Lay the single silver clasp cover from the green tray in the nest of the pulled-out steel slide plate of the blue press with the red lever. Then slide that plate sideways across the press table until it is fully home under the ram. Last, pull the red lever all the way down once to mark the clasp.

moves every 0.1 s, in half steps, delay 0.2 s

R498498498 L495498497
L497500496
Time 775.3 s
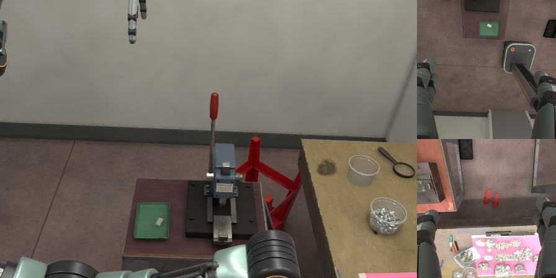C538 R526689344500600500501500600126t500425646i512574647m488574647e451657345 L459627528500600500499500400126t500575645i512426647m488426647e380583536

L501504492498498498500
L508514486493496497500
L516524477487494496500
L525534467483492493500
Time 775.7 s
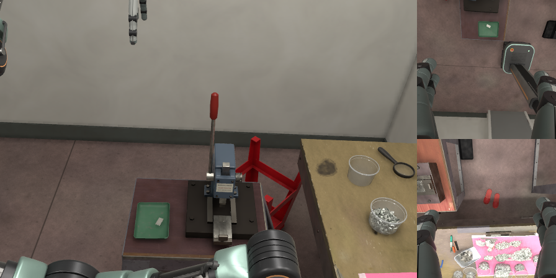C538 R527689344500600500501500600126t500425646i512574647m488574647e451657345 L460629526501600498500498400126t500575645i512426647m488426647e381584536

L531542458478488492500
L536550449472482493500
L538554441466478492500
L541558432460474493500
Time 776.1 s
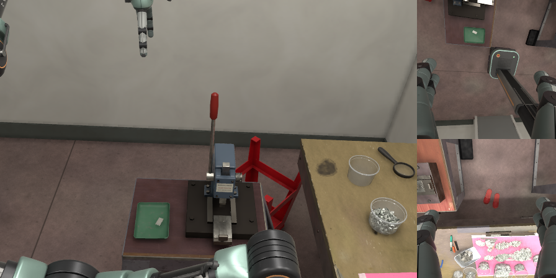C538 R527689344500600500501500600126t500425646i512574647m488574647e451657345 L467638518506598482509482402126t500575645i512426647m488426647e384588538

L542558426457468495500
R495498497 L543558422451462498500
L543554420445458499500
L541552422442452504500
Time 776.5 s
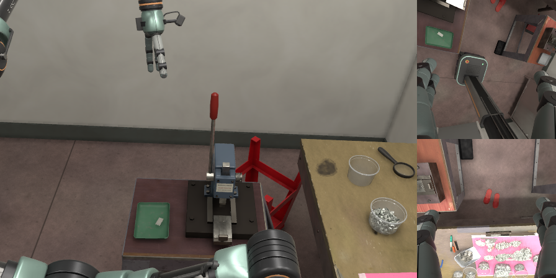C538 R527689344500600500501500600126t500425646i512574647m488574647e451657345 L477651502517588455529452417126t500575645i512426647m488426647e388598541

L540548426439446511500
L538544439438442515500
L538542449434438519500e495582507
L538542461431434524500
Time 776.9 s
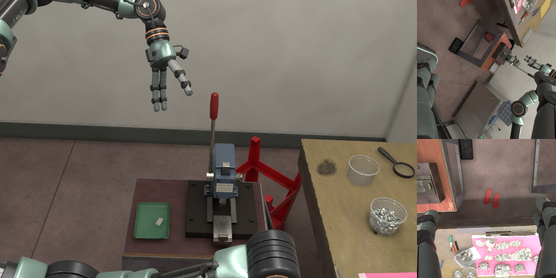C538 R527689344500600500501500600126t500425646i512574647m488574647e451657345 L487661487533564431557428461126t500575645i512426647m488426647e390613544

L533544478434434530500
L527550491435432534500
L519554507435432536500
L512562520437430537500
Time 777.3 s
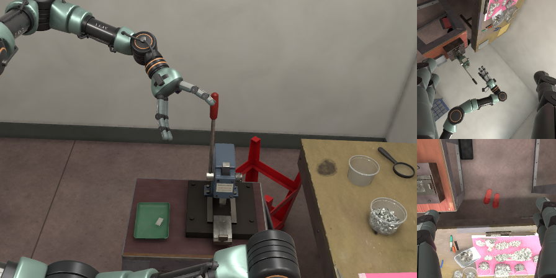C538 R526689344500600500501500600126t500425646i512574647m488574647e451657345 L496671482559538428575440530126t500575645i512426647m488426647e387631544

L503570532440432539500
L493576540442434538500
L483578543447436535500
L471584546452438537500
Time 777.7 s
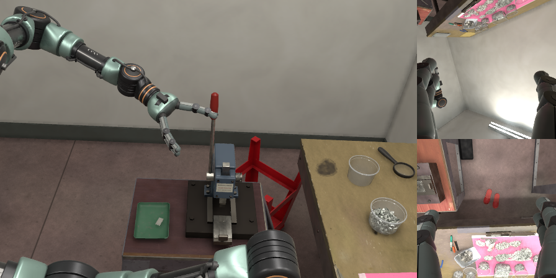C538 R526689344500600500501500600126t500425646i512574647m488574647e451657345 L499686488581528449556486582126t500575645i512426647m488426647e379643542

L463582543455442534500
L454580540459446533500
L451574535465452530500
L451566531470456525500
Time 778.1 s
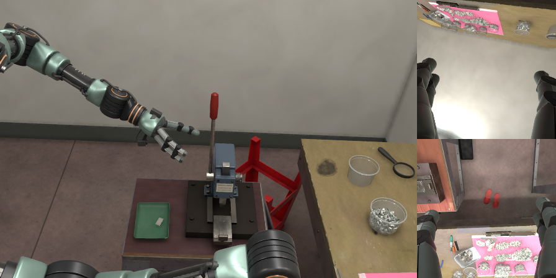C538 R526689344500600500501500600126t500425646i512574647m488574647e451657345 L493704498589537475515527595126t500575645i512426647m488426647e371652537

L452556527475462522500
L455546520481470518500
L462536515484476515500
L473522509490482510500
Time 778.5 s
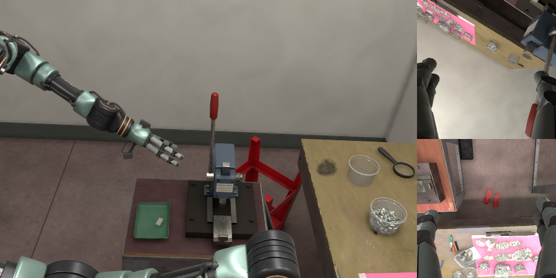C538 R526689344500600500501500600126t500425646i512574647m488574647e451657345 L483718505587549492482545587126t500575645i512426647m488426647e364656535

L483510505495490507500
L492502501
hold
hold
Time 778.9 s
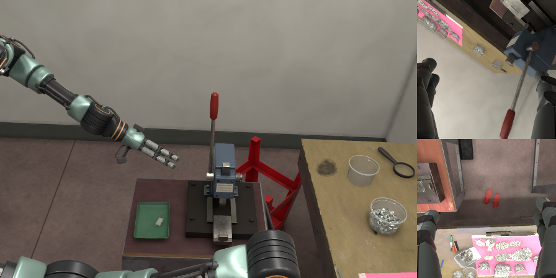C538 R526689344500600500501500600126t500425646i512574647m488574647e451657345 L480722506585553497472549583126t500575645i512426647m488426647e363657534

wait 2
L496498499
L494496501498498502500t500492500i500509500m500508500
L490492504498494511500t500488500i500512500m500512500
L490490510496486521500t500489500i500511500m500511500
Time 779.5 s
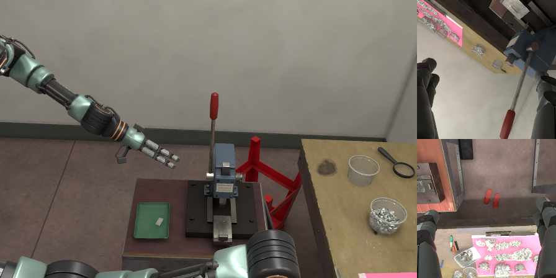C538 R526689344500600500501500600126t500425646i512574647m488574647e451657345 L480722506584554497472549583126t500574646i512428647m488428647e363656534

L491494516491480530500t500491499i500511499m500511499
L489498520488474539500t500493500i500511500m500511500
L488498524486470547500t500494500i500511500m500511500
L486498525484468549500t500494500i500512500m500512500
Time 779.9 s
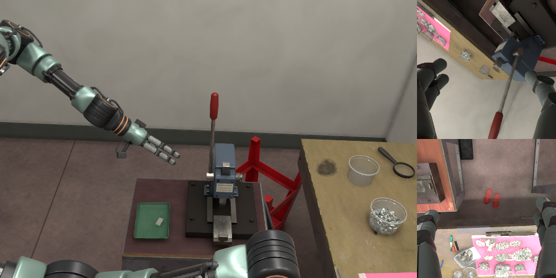C538 R526689344500600500501500600126t500425646i512574647m488574647e451657345 L478722510571570504451546574100t500560646i512443647m488443647e371648539

L484500527484468551500t500493500i500512500m500512500
L484502525484468551500t500493500i500512500m500512500
L486500523484470549500t500492500i500512500m500512500
L488500522484470549500t500491500i500512500m500512500
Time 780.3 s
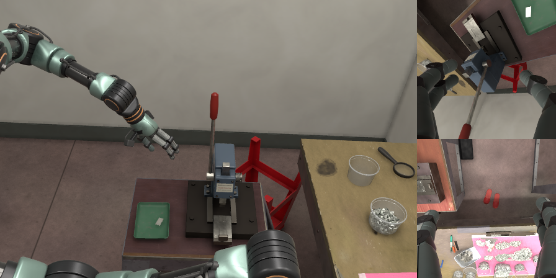C538 R526689344500600500501500600126t500425646i512574647m488574647e451657345 L475723516540591508422529555079t500553646i512457647m488457647e377655537

L488502522485472545500t500491500i500512500m500512500
L489502516488476539500t500491500i500512500m500512500
L492502512493484528500t500491500i500512500m500512500
L493500507497490517500t500488500i500512500m500512500
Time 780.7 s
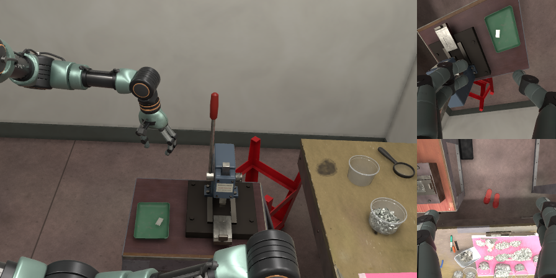C538 R527689344500600500501500600126t500425646i512574647m488574647e451657345 L472724520508600502407507536055t500542646i512470647m488470647e388669528

Lt500488500i500505500m500507500
Lt500488500i500506500m500506500
Lt500487500i500504500m500504500
Li500501500m500501500
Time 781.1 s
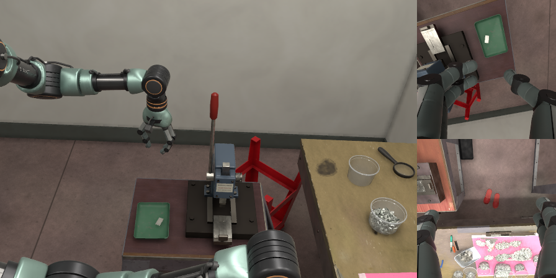C538 R526689344500600500501500600126t500425646i512574647m488574647e451657345 L472724521500600500405500532032t500529646i512480647m488481647e392672525

Lt500493498i500507498m500507498
L498496498t500497500i500501500m500501500
L495494497t500494498i500505499m500505499
Lt500488496i500508497m500508497
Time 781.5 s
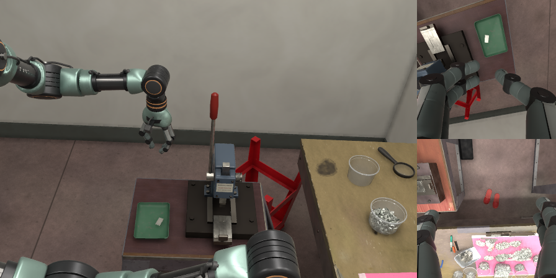C538 R527689344500600500501500600126t500425646i512574647m488574647e451657345 L472724521500600500405500532017t500519645i512485646m488486646e392672525

L496496499t500498500i500501500m500501500
Lt500502502i500497501m500496501
Lm500494502
L498498498t500503501
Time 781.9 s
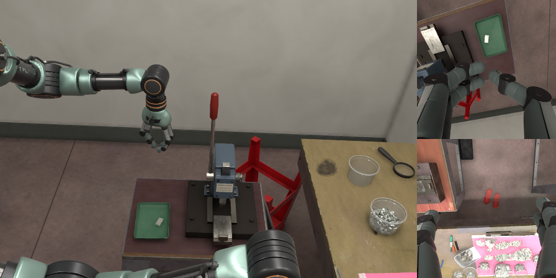C538 R526689344500600500501500600126t500425646i512574647m488574647e451657345 L471724521500600500405500532009t500514644i512488646m488488646e391672526

R498502498 L498502498
R498510498e502508500 L498508498e504516497
R496518499e502518500 L498516498e504524497
R498524498e502524500 L498522498e504532497
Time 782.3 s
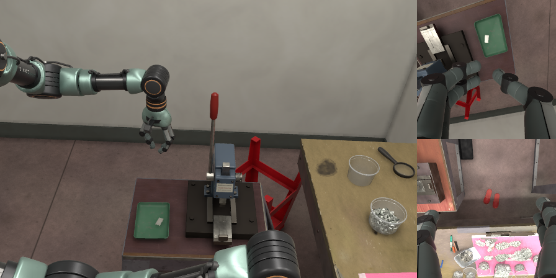C538 R527690344500600500501500600126t500425646i512574647m488574647e451658345 L471725521500600500405500532015t500517645i512485646m488484646e391673525

R498530498e502530500 L498530498e504536497
R497540496e502538500 L498538498e503544495
R497546496e500542500 L498546498e503550493
R498550498e500544500 L498550498e503552491
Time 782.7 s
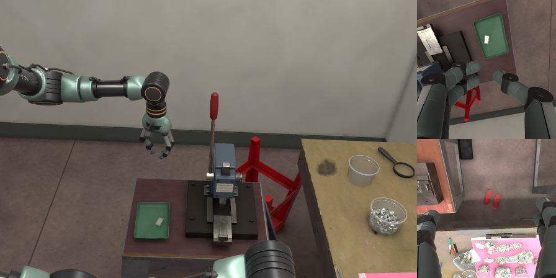C538 R526697344500600500501500600126t500425646i512574647m488574647e451665345 L471732521500600500405500532016t500517645i512485646m488484646e391680525

R496550499e500544500 L496548499e503552493
R496546499e500542500 L496544499e503548495
R498538498e502538500 L498540498e503544495
R498540498e502538500 L498542498e503548495
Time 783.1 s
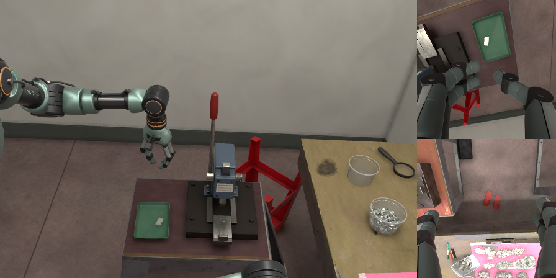C538 R526708344500600500501500600126t500425646i512574647m488574647e451675345 L471742521500600500405500532016t500517645i512485646m488484646e391690525

R498540498e502540500 L498540498e503546495
R498538498e502538500 L498536498e504544497
R498542498e502540500 L498538498e504546497
R497544496e502542500 L498542498e503548495
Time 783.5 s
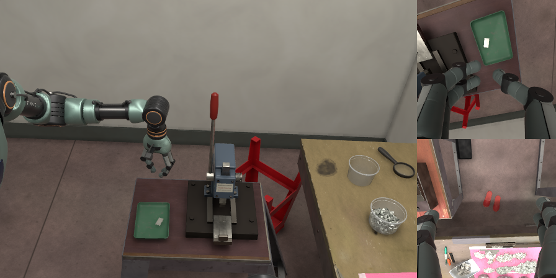C538 R527717344500600500501500600126t500425646i512574647m488574647e451684345 L471752521500600500405500532016t500517645i512485646m488484646e391699525

R497540496e502540500 L498540498e504546497
R496542499e502542500 L498540498e503548495
R498538498e502540500 L498538498e504546497
R498542498e502542500 L498542498e503548495
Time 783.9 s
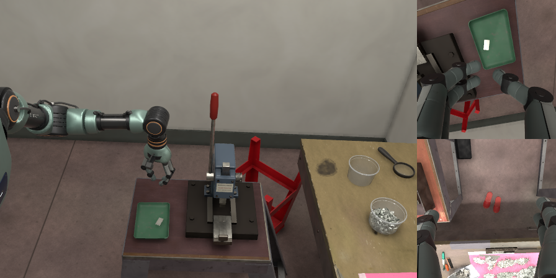C538 R527726344500600500501500600126t500425646i512574647m488574647e451693345 L471761521500600500405500532016t500517645i512485646m488484646e391708525

R498544498e502542500 L498542498e503548495
R496548499e500544500 L498546498e503550495
R498542498e502540500 L498540498e504546497
R498540498e502540500 L498540498e504546497
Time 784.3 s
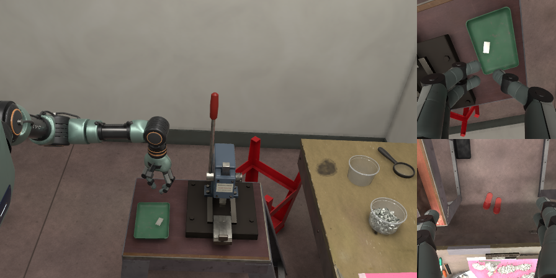C538 R526736344500600500501500600126t500425646i512574647m488574647e451703345 L471771521500600500405500532016t500517645i512485646m488484646e391718525

R498540498e502540500 L498540498e503546495
R498540498e502540500 L498540498e504546497
R498542498e502540500 L498540498e504546497
R498542498e502542500 L498542498e504546497
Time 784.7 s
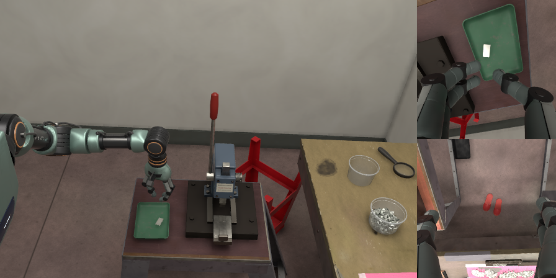C538 R527745344500600500501500600126t500425646i512574647m488574647e451712345 L471780521500600500405500532016t500517645i512485646m488484646e391727525

R498542498e500542500 L498542498e503546495
R498538498e502540500 L498538498e504544497
R496542499e500542500 L498542498e504546497
R498540498e502540500 L498538498e504544497
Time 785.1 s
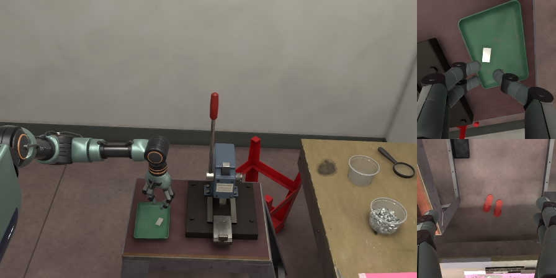C538 R526754344500600500501500600126t500425646i512574647m488574647e451722345 L471789521500600500405500532016t500517645i512485646m488484646e391737525

R498544498e502540500 L498542498e504546497
R498540498e502540500 L498540498e504546497
R498538498e502540500 L498538500e504544497
R498534498e502538500 L498532500e504542501
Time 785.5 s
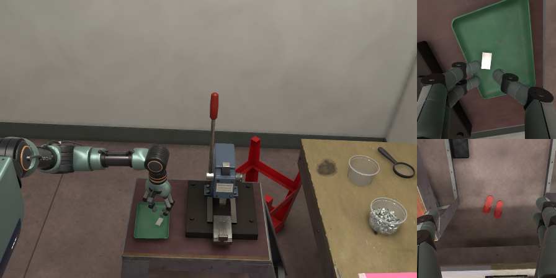C538 R526763344500600500501500600126t500425646i512574647m488574647e451731345 L471798521500600500405500532016t500517645i512485646m488484646e391746525

R498526498e504530499 L498524498e504534501
R498518498e502522500 L498516498e504526499
R498510498e502510500 L498508498e504516497
hold
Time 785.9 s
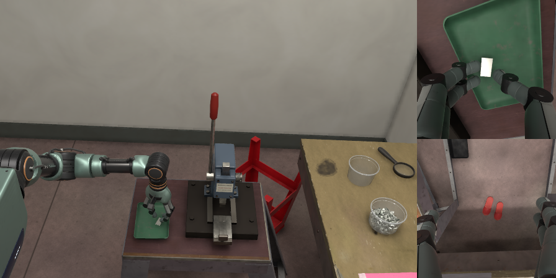C538 R526770344500600500501500600126t500425646i512574647m488574647e451738345 L471804521500600500405500532016t500517645i512485646m488484646e392753525

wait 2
L498500500
L498502502500502500500
L498504502500506500500
L498506502500508500500
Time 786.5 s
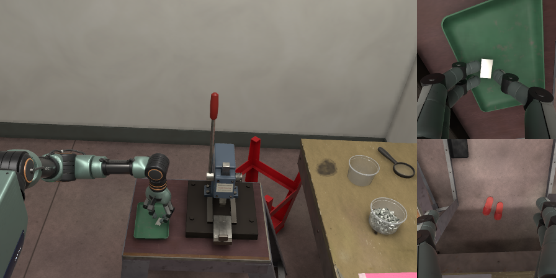C538 R526770344500600500501500600126t500425646i512574647m488574647e451738345 L471805521500600500405500532016t500517645i512485646m488484646e392753525

L498508500
L498508500
L498510498
L498508498
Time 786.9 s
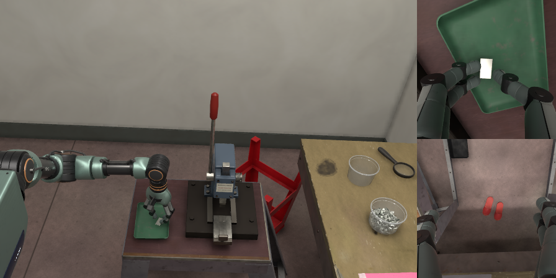C538 R526770344500600500501500600126t500425646i512574647m488574647e451738345 L471807522500600500407500536016t500517645i512485646m488484646e392754525

L498506498
L498504498
L498506498
L498506498
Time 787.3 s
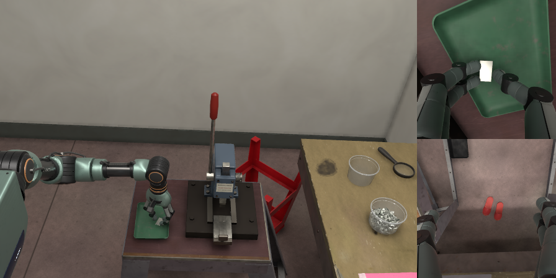C538 R526770344500600500501500600126t500425646i512574647m488574647e451738345 L471809522500600500407500536016t500517645i512485646m488484646e391755524

L498498498
hold
L498498500i500499500
hold
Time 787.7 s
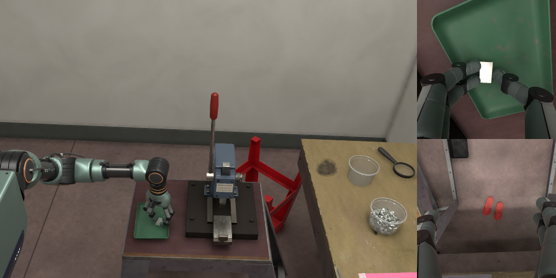C538 R526770344500600500501500600126t500425646i512574647m488574647e451738345 L471809522500600500407500536016t500517645i512485646m488484646e391755524

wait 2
Lt500496500i500504500m500505500
hold
L498500500t500496500i500505500
L498502500t500496500i500505500m500505500
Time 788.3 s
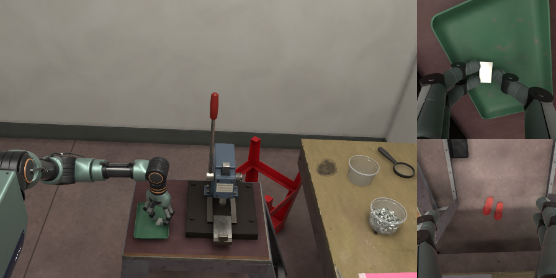C538 R526770344500600500501500600126t500425646i512574647m488574647e451738345 L471809522500600500407500536013t500515645i512485646m488486647e391755524

Lt500496500i500502500m500505500
Lt500496500i500499500m500500501
Lt500496500m500499500
Lt500496500
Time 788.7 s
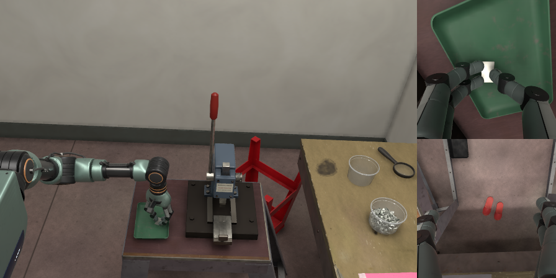C538 R526770344500600500501500600126t500425646i512574647m488574647e451738345 L471809522500600500407500536004t500511645i512489647m488490647e391755524

L498502498t500496500
Lt500499499i500502499m500504499
Lt500496498i500505498m500507498
Lt500494496i500507497m500509497
Li500506498
L498500498
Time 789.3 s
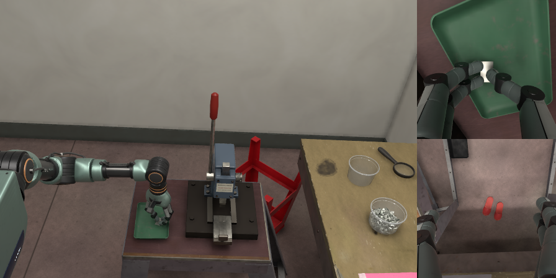C538 R526770344500600500501500600126t500425646i512574647m488574647e451738345 L471809522500600500407500536002t500509645i512489645m488491646e391755524

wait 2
L498494500499500494500
L498490500500500486500
L499478496500498478500
L503466491499494472500
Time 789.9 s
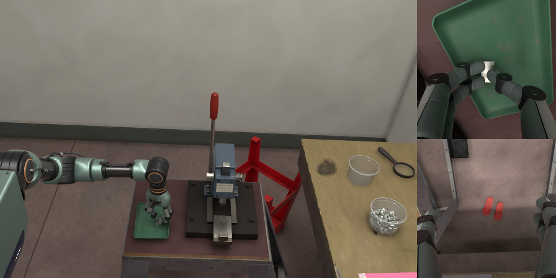C538 R527770344500600500501500600126t500425646i512574647m488574647e451738345 L471809522503600500407503535002t500509645i512490645m488491647e389752527

L509454484497490468500
L518446477494488466500
L525444471493486469500
L532448472494486477500
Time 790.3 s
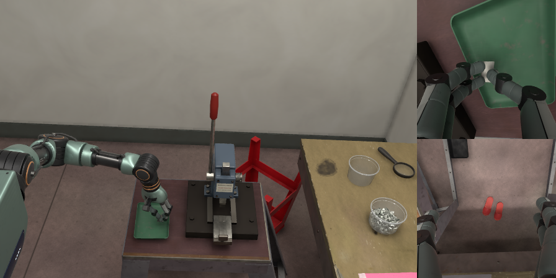C538 R526770344500600500501500600126t500425646i512574647m488574647e451738345 L474801520524597500407523530001t500509645i512490646m488491647e382733539

L537460477496488489500
L539474481496490499500
L540482483497490505500
L542484483499490506500
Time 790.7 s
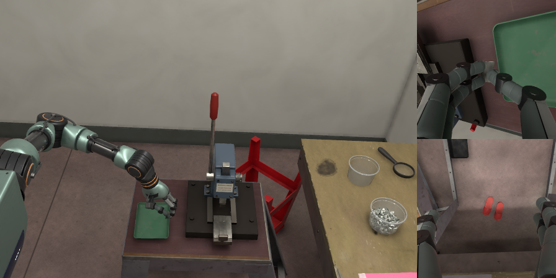C538 R526770344500600500501500600126t500425646i512574647m488574647e451738345 L481792515537593500409536521001t500509645i512490646m488491647e385737537

L553486481498490513500
L562488481497490519500
L572492480498490523500
L580496482500490524500
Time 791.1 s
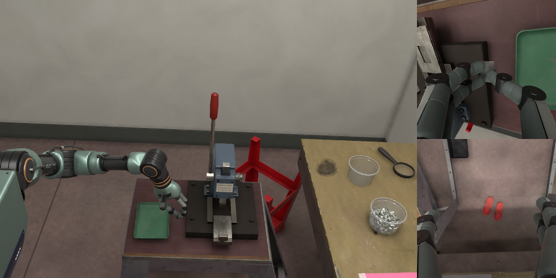C538 R526770344500600500501500600126t500425646i512574647m488574647e451738345 L492789512530596499405529513001t500509645i512490646m488491647e402757519

L585500487500490522500
L584506494499490520500
L575510499501492516500
L565510503502494512500
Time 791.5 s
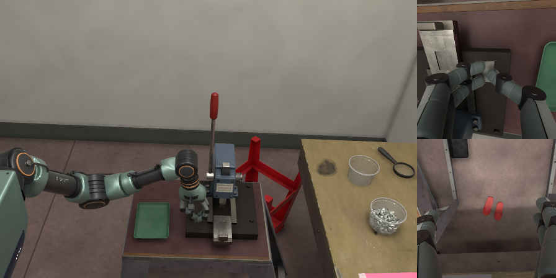C538 R527770344500600500501500600126t500425646i512574647m488574647e451739345 L509789509513599499401513506001t500509645i512490646m488491647e430756499

L558510504504496510500
L547508504502496510500
L536506506501496506500
L519502505502498502500
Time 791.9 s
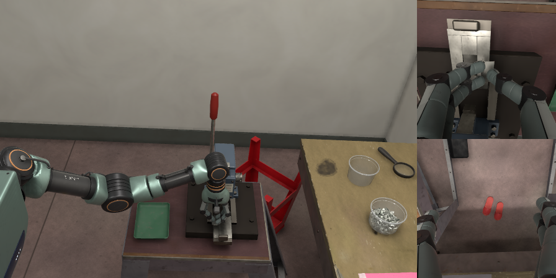C538 R526770344500600500501500600126t500425646i512574647m488574647e451739345 L523792508502600499400502502001t500509645i512490646m488491647e446741490

L505500503
hold
hold
hold
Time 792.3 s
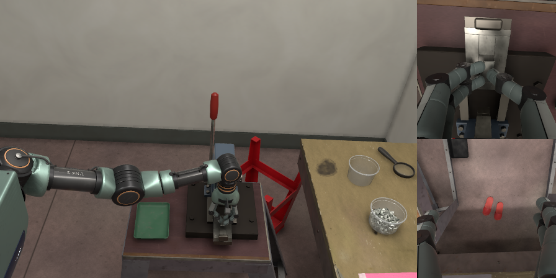C538 R526770344500600500501500600126t500425646i512574647m488574647e451739345 L527793509500600500400500501001t500509645i512490646m488491647e450736489

L498498498
hold
L497500496
L499504494
L499508494
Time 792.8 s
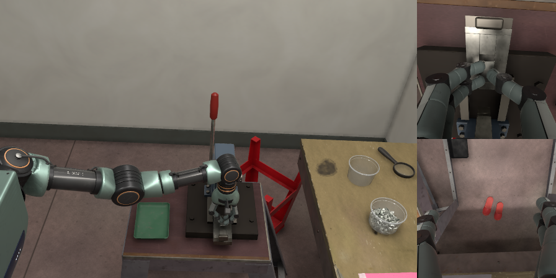C538 R526770344500600500501500600126t500425646i512574647m488574647e451739345 L527793509500600500400500501001t500509645i512490646m488491647e450736489

L499506496
L497506496
L496504499
L496504499
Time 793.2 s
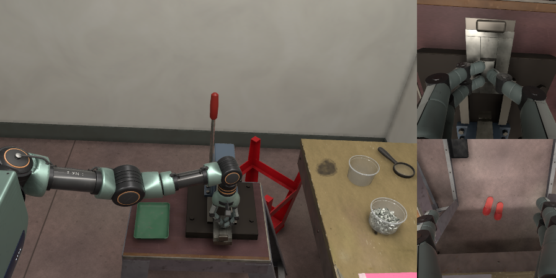C538 R526770344500600500501500600126t500425646i512574647m488574647e451739345 L528795508500600500400500501001t500509645i512490646m488491647e450735488

L496504499
L498504498
L496496499
L496496499
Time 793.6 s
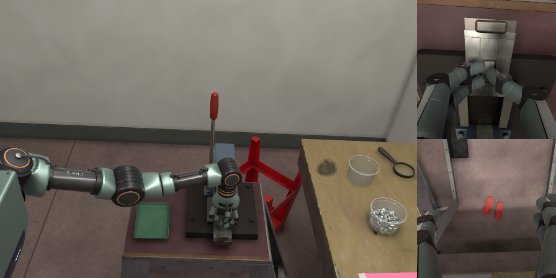C538 R526770344500600500501500600126t500425646i512574647m488574647e451739345 L528796508500600500400500501001t500509645i512491645m488491646e450735488

hold
hold
hold
hold
hold
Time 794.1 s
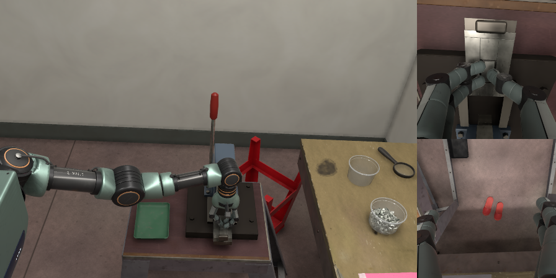C538 R526770344500600500501500600126t500425646i512574647m488574647e451739345 L528796508500600500400500501001t500509645i512491645m488491647e450736488

Lt500494498i500503499m500505498
Lt500499499i500499500m500501499
Lt500504500i500496501m500496500
Lt500506501m500495500
Lt500506501i500496501m500495500
hold
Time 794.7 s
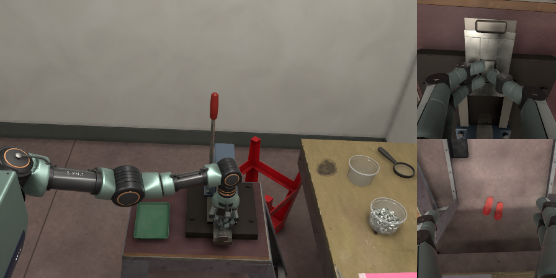C538 R526770344500600500501500600126t500425646i512574647m488574647e451739345 L528796509500600500400500501004t500510645i512489646m488490646e450736488

L496492499t500504501
L495484497
L496474489502500500500t500501500
L494468477504500501500
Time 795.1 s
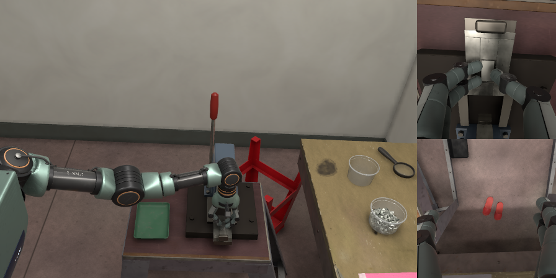C538 R526770344500600500501500600126t500425646i512574647m488574647e451739345 L528795508500600500400500501012t500515646i512486646m488486646e450736488

L488468455508500501500t500499500
L485474436514500500500
L484484421516500499500
L484488420516500501500
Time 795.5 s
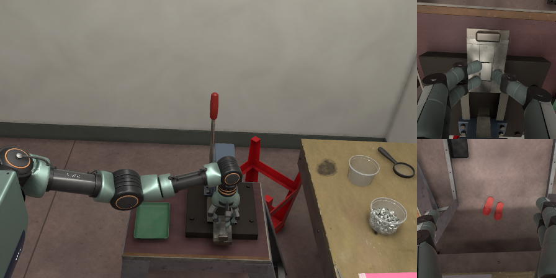C538 R526770344500600500501500600126t500425646i512574647m488574647e451739345 L526790502500600504400500501013t500516646i512486647m488486646e448743483

L486490429514500502500
L489492445510500500500
L493494469506500501500
hold
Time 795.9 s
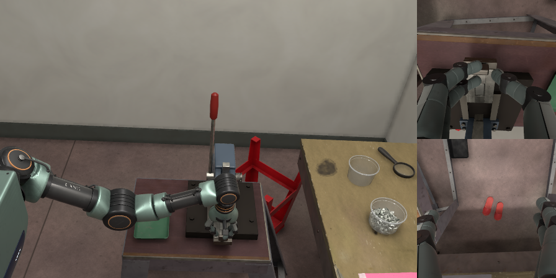C538 R526770344500600500501500600126t500425646i512574647m488574647e451739345 L524787487500599515400500501012t500515646i512486647m488486646e446749472

L498498498
hold
hold
L498504498
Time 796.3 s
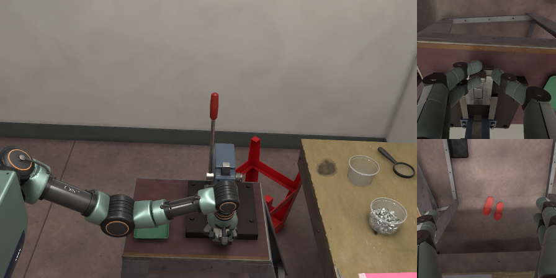C538 R526770344500600500501500600126t500425646i512574647m488574647e451739345 L523787484499598517400499501012t500515646i512486647m488486646e446749471

L498514498500500498500
L498526500
L499534504
L498532511
L499522518
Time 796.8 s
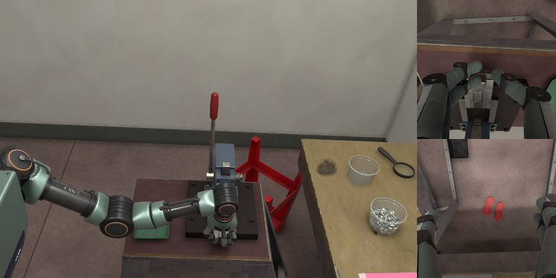C538 R526770344500600500501500600126t500425646i512574647m488574647e451739345 L523791484500599517400500501012t500515646i512486647m488486646e445750471

L499510531
L499502541
L497498551
L496498558m500500501
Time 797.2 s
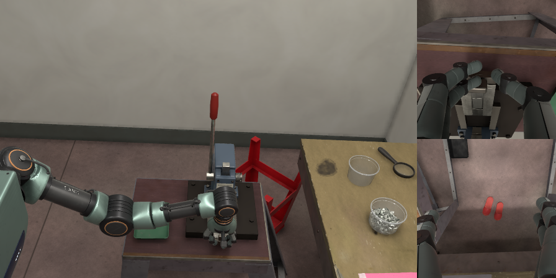C538 R526770344500600500501500600126t500425646i512574647m488574647e451739345 L524796489500599517400500501012t500515646i512486647m488486646e445750474

L496498562
L498498561
L499498553
L497498541
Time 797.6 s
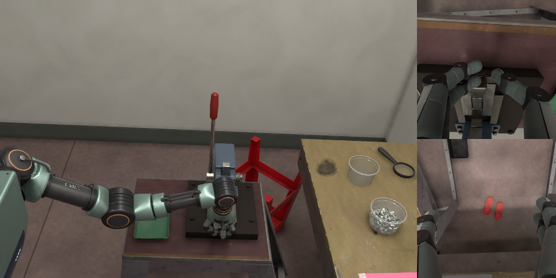C538 R526770344500600500501500600126t500425646i512574647m488574647e451739345 L523796500500599517400500501012t500515646i512486647m488486647e445748481

L497498529
L498498523
L497498517
L498498513
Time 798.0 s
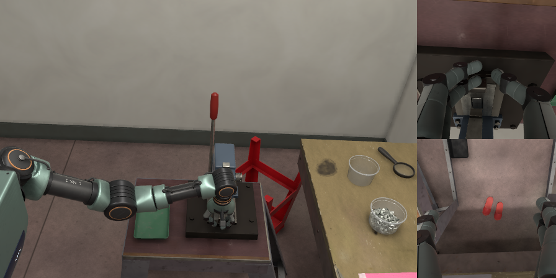C538 R526770344500600500501500600126t500425646i512574647m488574647e451739345 L524796508500599517400500501012t500515646i512486647m488486647e445746485

L498498511
L497496509
hold
L497498509502498500500
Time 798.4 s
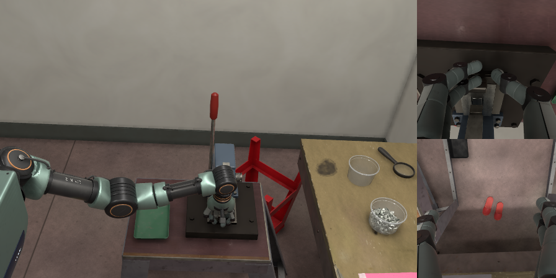C538 R526770344500600500501500600126t500425646i512574647m488574647e451739345 L524796510500599517400500501012t500515646i512486647m488486647e445745486

hold
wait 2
L496490503t500505500i500495500m500495500
L495480495502500498500m500493500
L493468485505500495500t500505500i500495500m500492499
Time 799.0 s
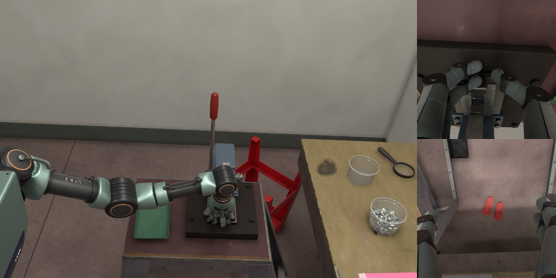C538 R526770344500600500501500600126t500425646i512574647m488574647e451739345 L524796510500599517400500501012t500515646i512486647m488486647e445745486

L490456477507500495500m500493499
L485446474513502492500t500510500i500490500m500489500
L480436479518504487500t500512500i500488500m500489500
R498498500 L475430486524506484500m500492501
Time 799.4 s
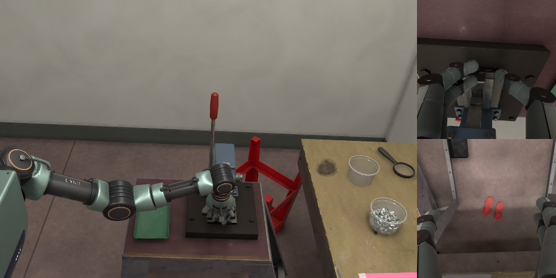C538 R526770344500600500501500600126t500425646i512574647m488574647e451739345 L522789508503598521400503501024t500521646i512481647m488478646e442750484

L470424493525506481500
R498498500 L468424493527508481500m500499500
L469426495529508481500
L469426497529506481500
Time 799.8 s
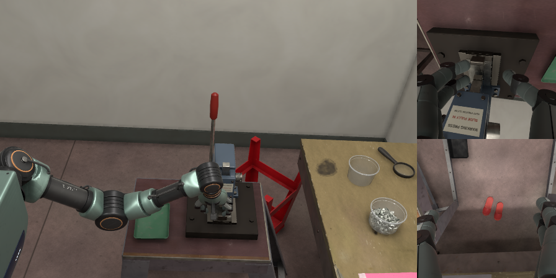C538 R526770344500600500501500600126t500425646i512574647m488574647e451739345 L518774505517591537402516507046t500532646i512470647m488469647e436758480

L471424499529506479500
L473424507529508481500
L476422514531510482500
L480424528532512486500
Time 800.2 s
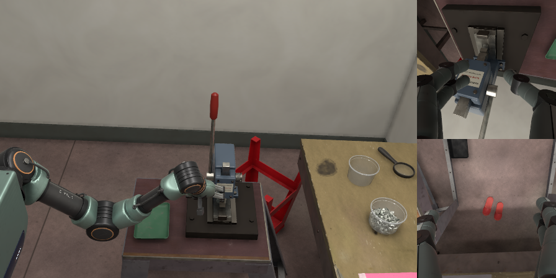C538 R526770344500600500501500600126t500425646i512574647m488574647e451739345 L512757505533578553406528518046t500532646i512469647m488469646e431764475

L484424539532514488500
L486426549531514489500
L489424555531516491500
L490422559533516492500
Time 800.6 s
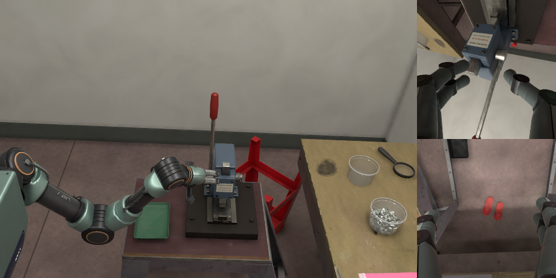C538 R526770344500600500501500600126t500425646i512574647m488574647e451739345 L509741512546560565411531533046t500532646i512469647m488469646e428765480

L490424559531516493500
L490424559531516491500
L490424559531518491500
L492426558531518491500
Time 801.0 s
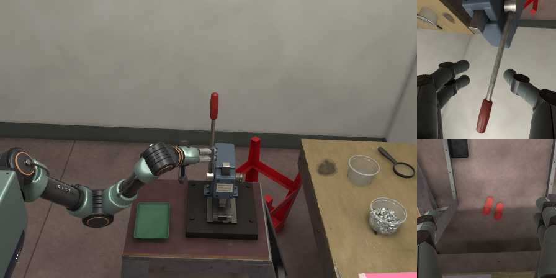C538 R527770344500600500501500600126t500425646i512574647m488574647e451739345 L507725524557541571418527550046t500532646i512469647m488469646e424761499

L493430556529516491500
L499438555525512494500
R498498498 L507452554521510494500
L520472547513508496500
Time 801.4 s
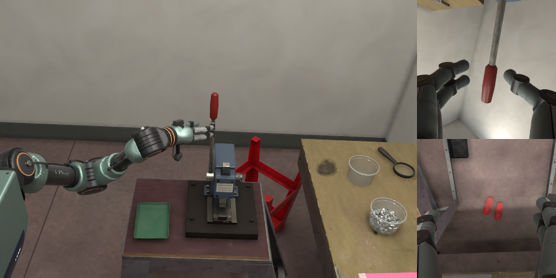C538 R526770344500600500501500600126t500425646i512574647m488574647e451739345 L506709537567522571426519565046t500532646i512469647m488469646e412748522

L528486544508506497500t500495500i500504500m500504500
L533496539t500487500i500512500m500512500
L532500533502500500500i500512500
L522502523t500496499i500503500m500502500
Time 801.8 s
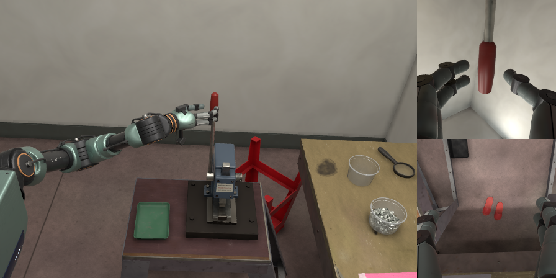C538 R526770344500600500501500600126t500425646i512574647m488574647e451738345 L511704547571514569430515570043t500530646i512471647m488471646e409742529

L515500514t500489496i500509498m500509498
Lt500497499i500502499m500502499
L498498500t500488497i500509498m500509498
Lt500484494i500512496m500512496
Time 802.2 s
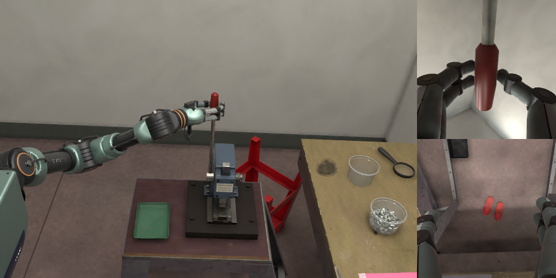C538 R527770344500600500501500600126t500425646i512574647m488574647e451739345 L517705552571514569430514570021t500518644i512481646m488480646e412743527

L498498498t500483493i500513496m500513496
Lt500508503i500496502m500497502
Lt500515505i500492503m500493503
Lt500519507i500490504m500490504
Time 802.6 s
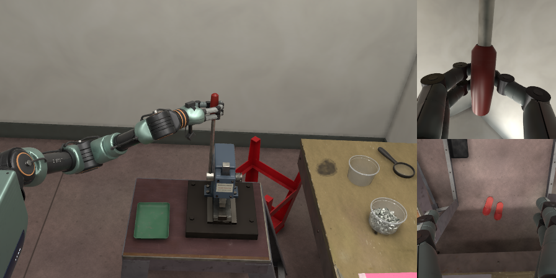C538 R527770344500600500501500600126t500425646i512574647m488574647e451739345 L517705553571514569430514570000t500505640i512490644m488489644e411743527

L494494491502502500500i500496501m500495501
L497494482508504499500t500501500m500499500
L499492468514508498500t500496498i500501499m500501499
L498492454520510499500
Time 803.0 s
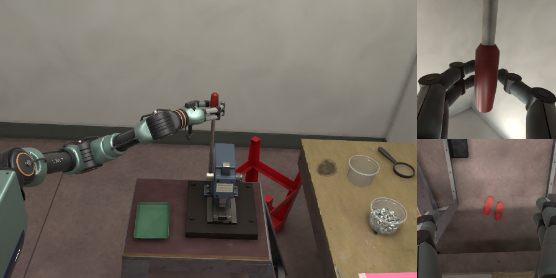C538 R526770344500600500501500600126t500425646i512574647m488574647e451739345 L516705551572513569430514570026t500524647i512481647m488480647e411743527

L496492440524514500500t500495499m500501500
L497494425530518499500t500495499
L498498417535520500500t500495499
L499504411538522499500t500495499
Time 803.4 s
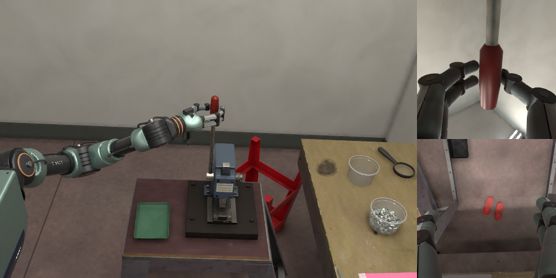C538 R526770344500600500501500600126t500425646i512574647m488574647e451738345 L516704541577502563437502577023t500522646i512482646m488482647e408748524

L497510411539522501500t500495499
L497516413537522504500
L497522413538522506500
L498526417538520508500t500497499
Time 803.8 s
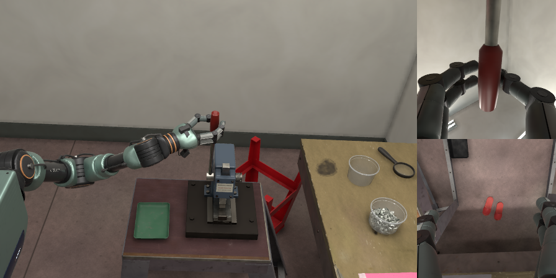C538 R526770344500600500501500600126t500425646i512574647m488574647e451738345 L517705523586488549449479584021t500519646i512482646m488482647e404758518

L498534419540520507500
L499538421538520510500
L497544425537518512500t500498499
L498550427539518512500
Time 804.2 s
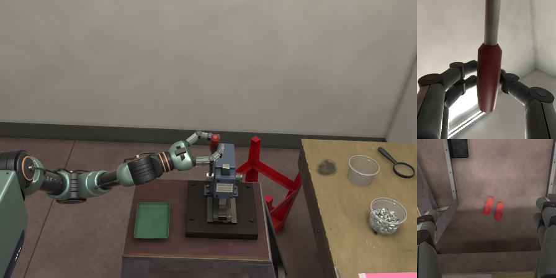C538 R526770344500600500501500600126t500425646i512574647m488574647e451738345 L517712505593481532463454581019t500518645i512482646m488482647e399767509

L497554434539518514500
L498554441537516514500t500499499
L497552450533512513500
L499548460526510512500
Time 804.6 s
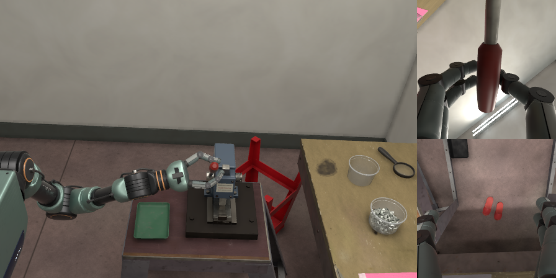C538 R526770344500600500501500600126t500425646i512574647m488574647e451738345 L517723490598484515478430568019t500518645i512482646m488482647e393773499

L499542468522508510500t500499500
L498534474520506509500
L499530480517504507500t500499500
L499524484513502504500t500499500
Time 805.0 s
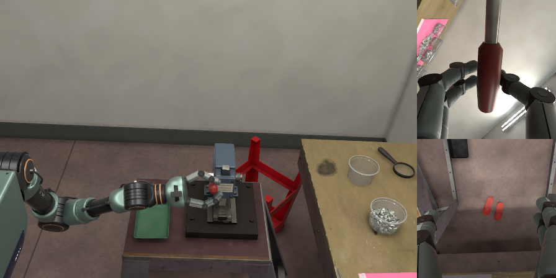C538 R526770344500600500501500600126t500425646i512574647m488574647e451738345 L517733482599490506489417555019t500518645i512482646m488482647e390777492

L498520486510502500500t500499500
L496516490510502498500t500499500
L497514492508500501500t500499500
L499516492506500501500t500496499
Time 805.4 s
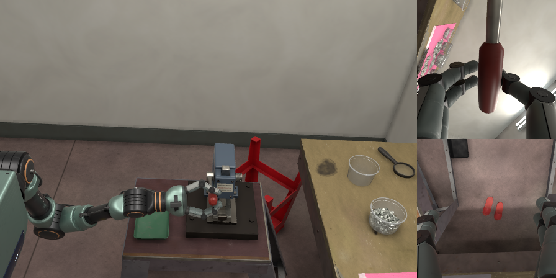C538 R526770344500600500501500600126t500425646i512574647m488574647e451738345 L517738479600492504491412547022t500521646i512482646m488482647e388778489

L498516490506500501500t500493498
L498518490506500501500t500490497
L501518492t500486496
L501514492502498502500t500482496
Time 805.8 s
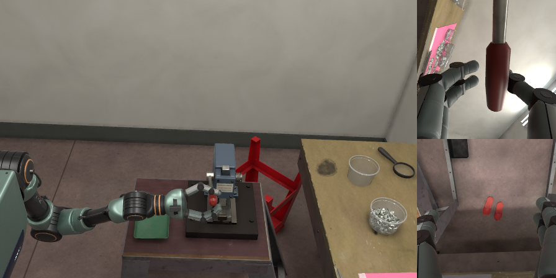C538 R526770345500600500501500600126t500425646i512574647m488574647e451738345 L517740478600491503491410543031t500530648i512482646m488482647e387779486

R500500498 L499512494502498502500t500478495
Lt500476494
Lt500473493
Lt500471492
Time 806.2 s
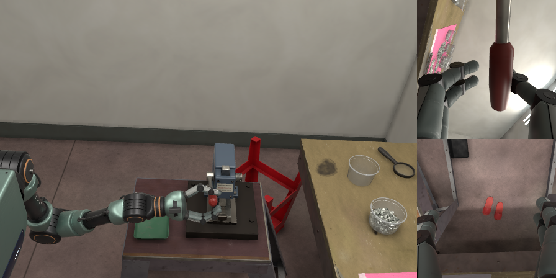C538 R526770345500600500501500600126t500425646i512574647m488574647e452738345 L517741478600491503490409541033t500532648i512482646m488482647e387779486

R499500496 Lt500470491
Lt500469490
Lt500468489
L499508496496500503500t500467488
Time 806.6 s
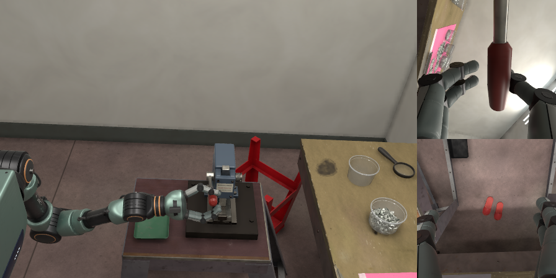C538 R526770345500600500501500600126t500425646i512574647m488574647e452738345 L517740478600491503490409541030t500529648i512482646m488482647e388779486

L500494502490500502500t500466487
L500480510484498501500t500467486
L497468519478496500500t500471486
L497454531471494495500t500478488
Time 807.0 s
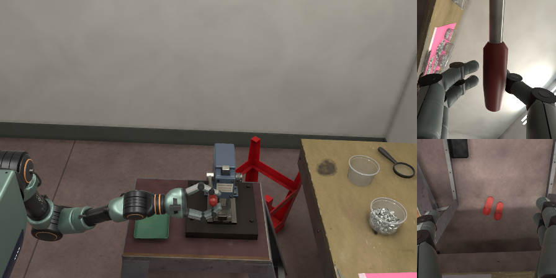C538 R526770344500600500501500600126t500425646i512574647m488574647e451738345 L517738479600491502491411545019t500518645i512482646m488482647e389778490

R496496499 L493440542467490487500t500487492
R496494501 L491430552465486484500t500497498
R496496501 L490432561463484484500t500502500
L491434566461484484500t500506502m500503499
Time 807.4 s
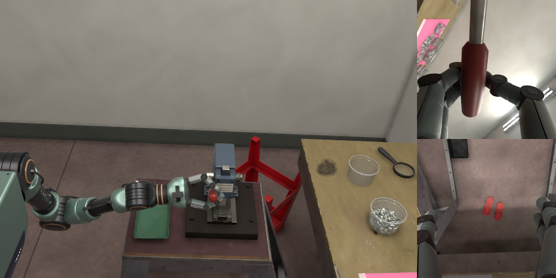C538 R527770344500600500501500600126t500425646i512574647m488574647e451739345 L518728486599487509484423562001t500498637i512481647m488480647e393774498

R496498501 L494440570461482484500t500509504
R498498498 L496444570461482486500t500511505i500502500m500503499
L496448572461480486500t500511504
L497456576461480488500t500510504i500501500m500501500
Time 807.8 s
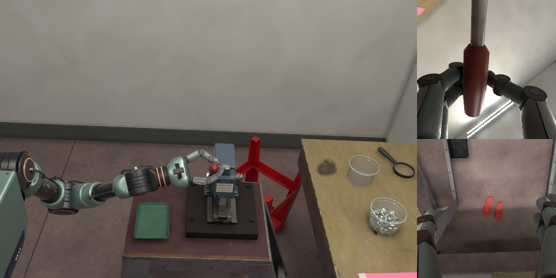C538 R526770345500600500501500600126t500425646i512574647m488574647e451739345 L517715500595482525469446578008t500506640i512481647m488482647e398767509

R498498498 L497460580462480490500t500509503m500499500
L498466582462478492500t500507502i500499500
L498472584461478495500
L497480580463478496500
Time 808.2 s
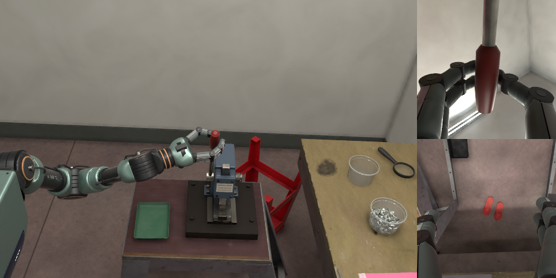C538 R526770344500600500501500600126t500425646i512574647m488574647e451738345 L517707517589485543454471584019t500519645i512483647m488483646e404758518

L497484580465478496500
L496490570469482497500t500499500
L497494563471484499500t500498500
L497498553474486500500t500497500
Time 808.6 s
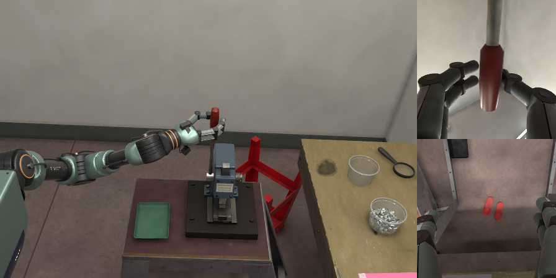C538 R526770344500600500501500600126t500425646i512574647m488574647e451739345 L517704535581496559441495581024t500522646i512482647m488482646e408749524

L497500543480488501500t500497499
L496500535484490503500t500497499
L497500527486492502500t500497499
L497500521490494500500t500507499i500492500m500491500
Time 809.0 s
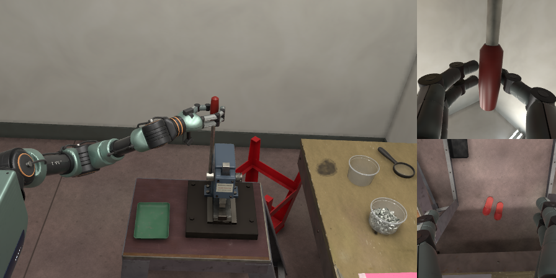C538 R526770344500600500501500600126t500425646i512574647m488574647e451739345 L517704546575507566434508574022t500521646i512482647m488482646e410744526

L496500515494496499500t500513499i500487500m500487500
L495498505496496501500t500514499
L489496496t500508500i500493500
L483496487t500502500
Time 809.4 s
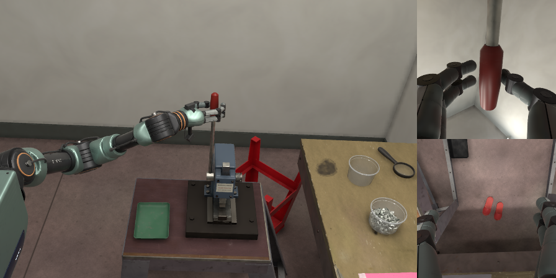C538 R526770344500600500501500600126t500425646i512574647m488574647e451739345 L517705551572512568431513571038t500529645i512474647m488473646e411743527

L475494482498500500500t500499500
R498498498 L467492475t500498500
L460490466
L455490461500498500500
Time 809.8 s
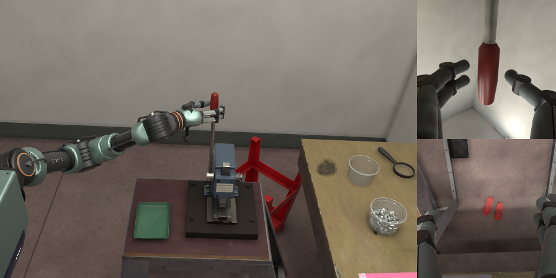C538 R526770344500600500501500600126t500425646i512574647m488574647e451739345 L513704548572513568430514570047t500533645i512469647m488469646e408741529

L454490459
L459490460
L466490469
L477494482
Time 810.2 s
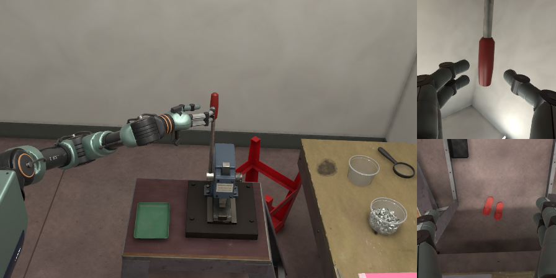C538 R526770344500600500501500600126t500425646i512574647m488574647e451738345 L504703540571513569430514570046t500532645i512469647m488469646e404739532

hold
hold
hold
L498496498
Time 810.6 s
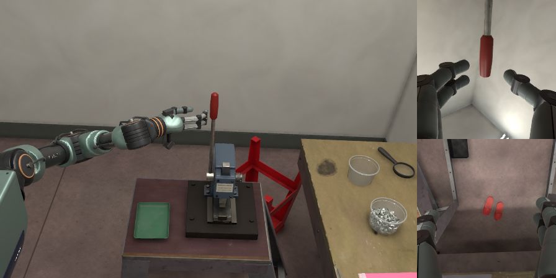C538 R526770344500600500501500600126t500425646i512574647m488574647e451738345 L501702537571514569430514570046t500532645i512469647m488469646e404738532

hold
hold
hold
hold
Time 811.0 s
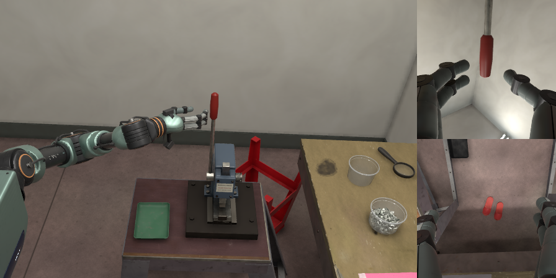C538 R526770344500600500501500600126t500425646i512574647m488574647e451738345 L501702537571514569430514570046t500532645i512469647m488469646e404739532

hold
hold
hold
hold
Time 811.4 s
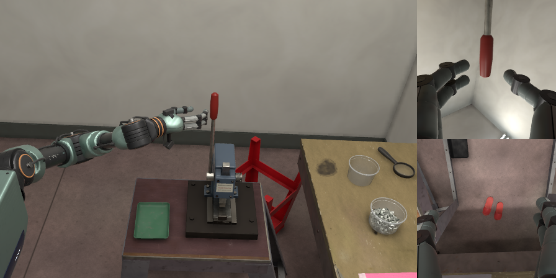C538 R526770344500600500501500600126t500425646i512574647m488574647e451738345 L501702537571514569430514570046t500532645i512469647m488469646e404739532

hold
hold
hold
hold
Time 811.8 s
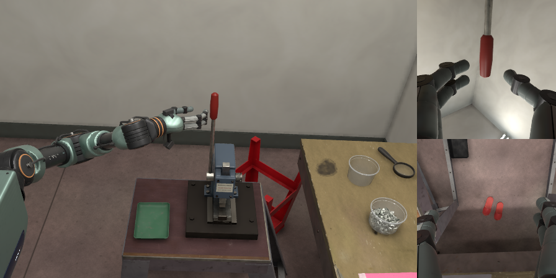C538 R526770344500600500501500600126t500425646i512574647m488574647e451738345 L501702537571514569430514570046t500532645i512469647m488469646e404739532

done
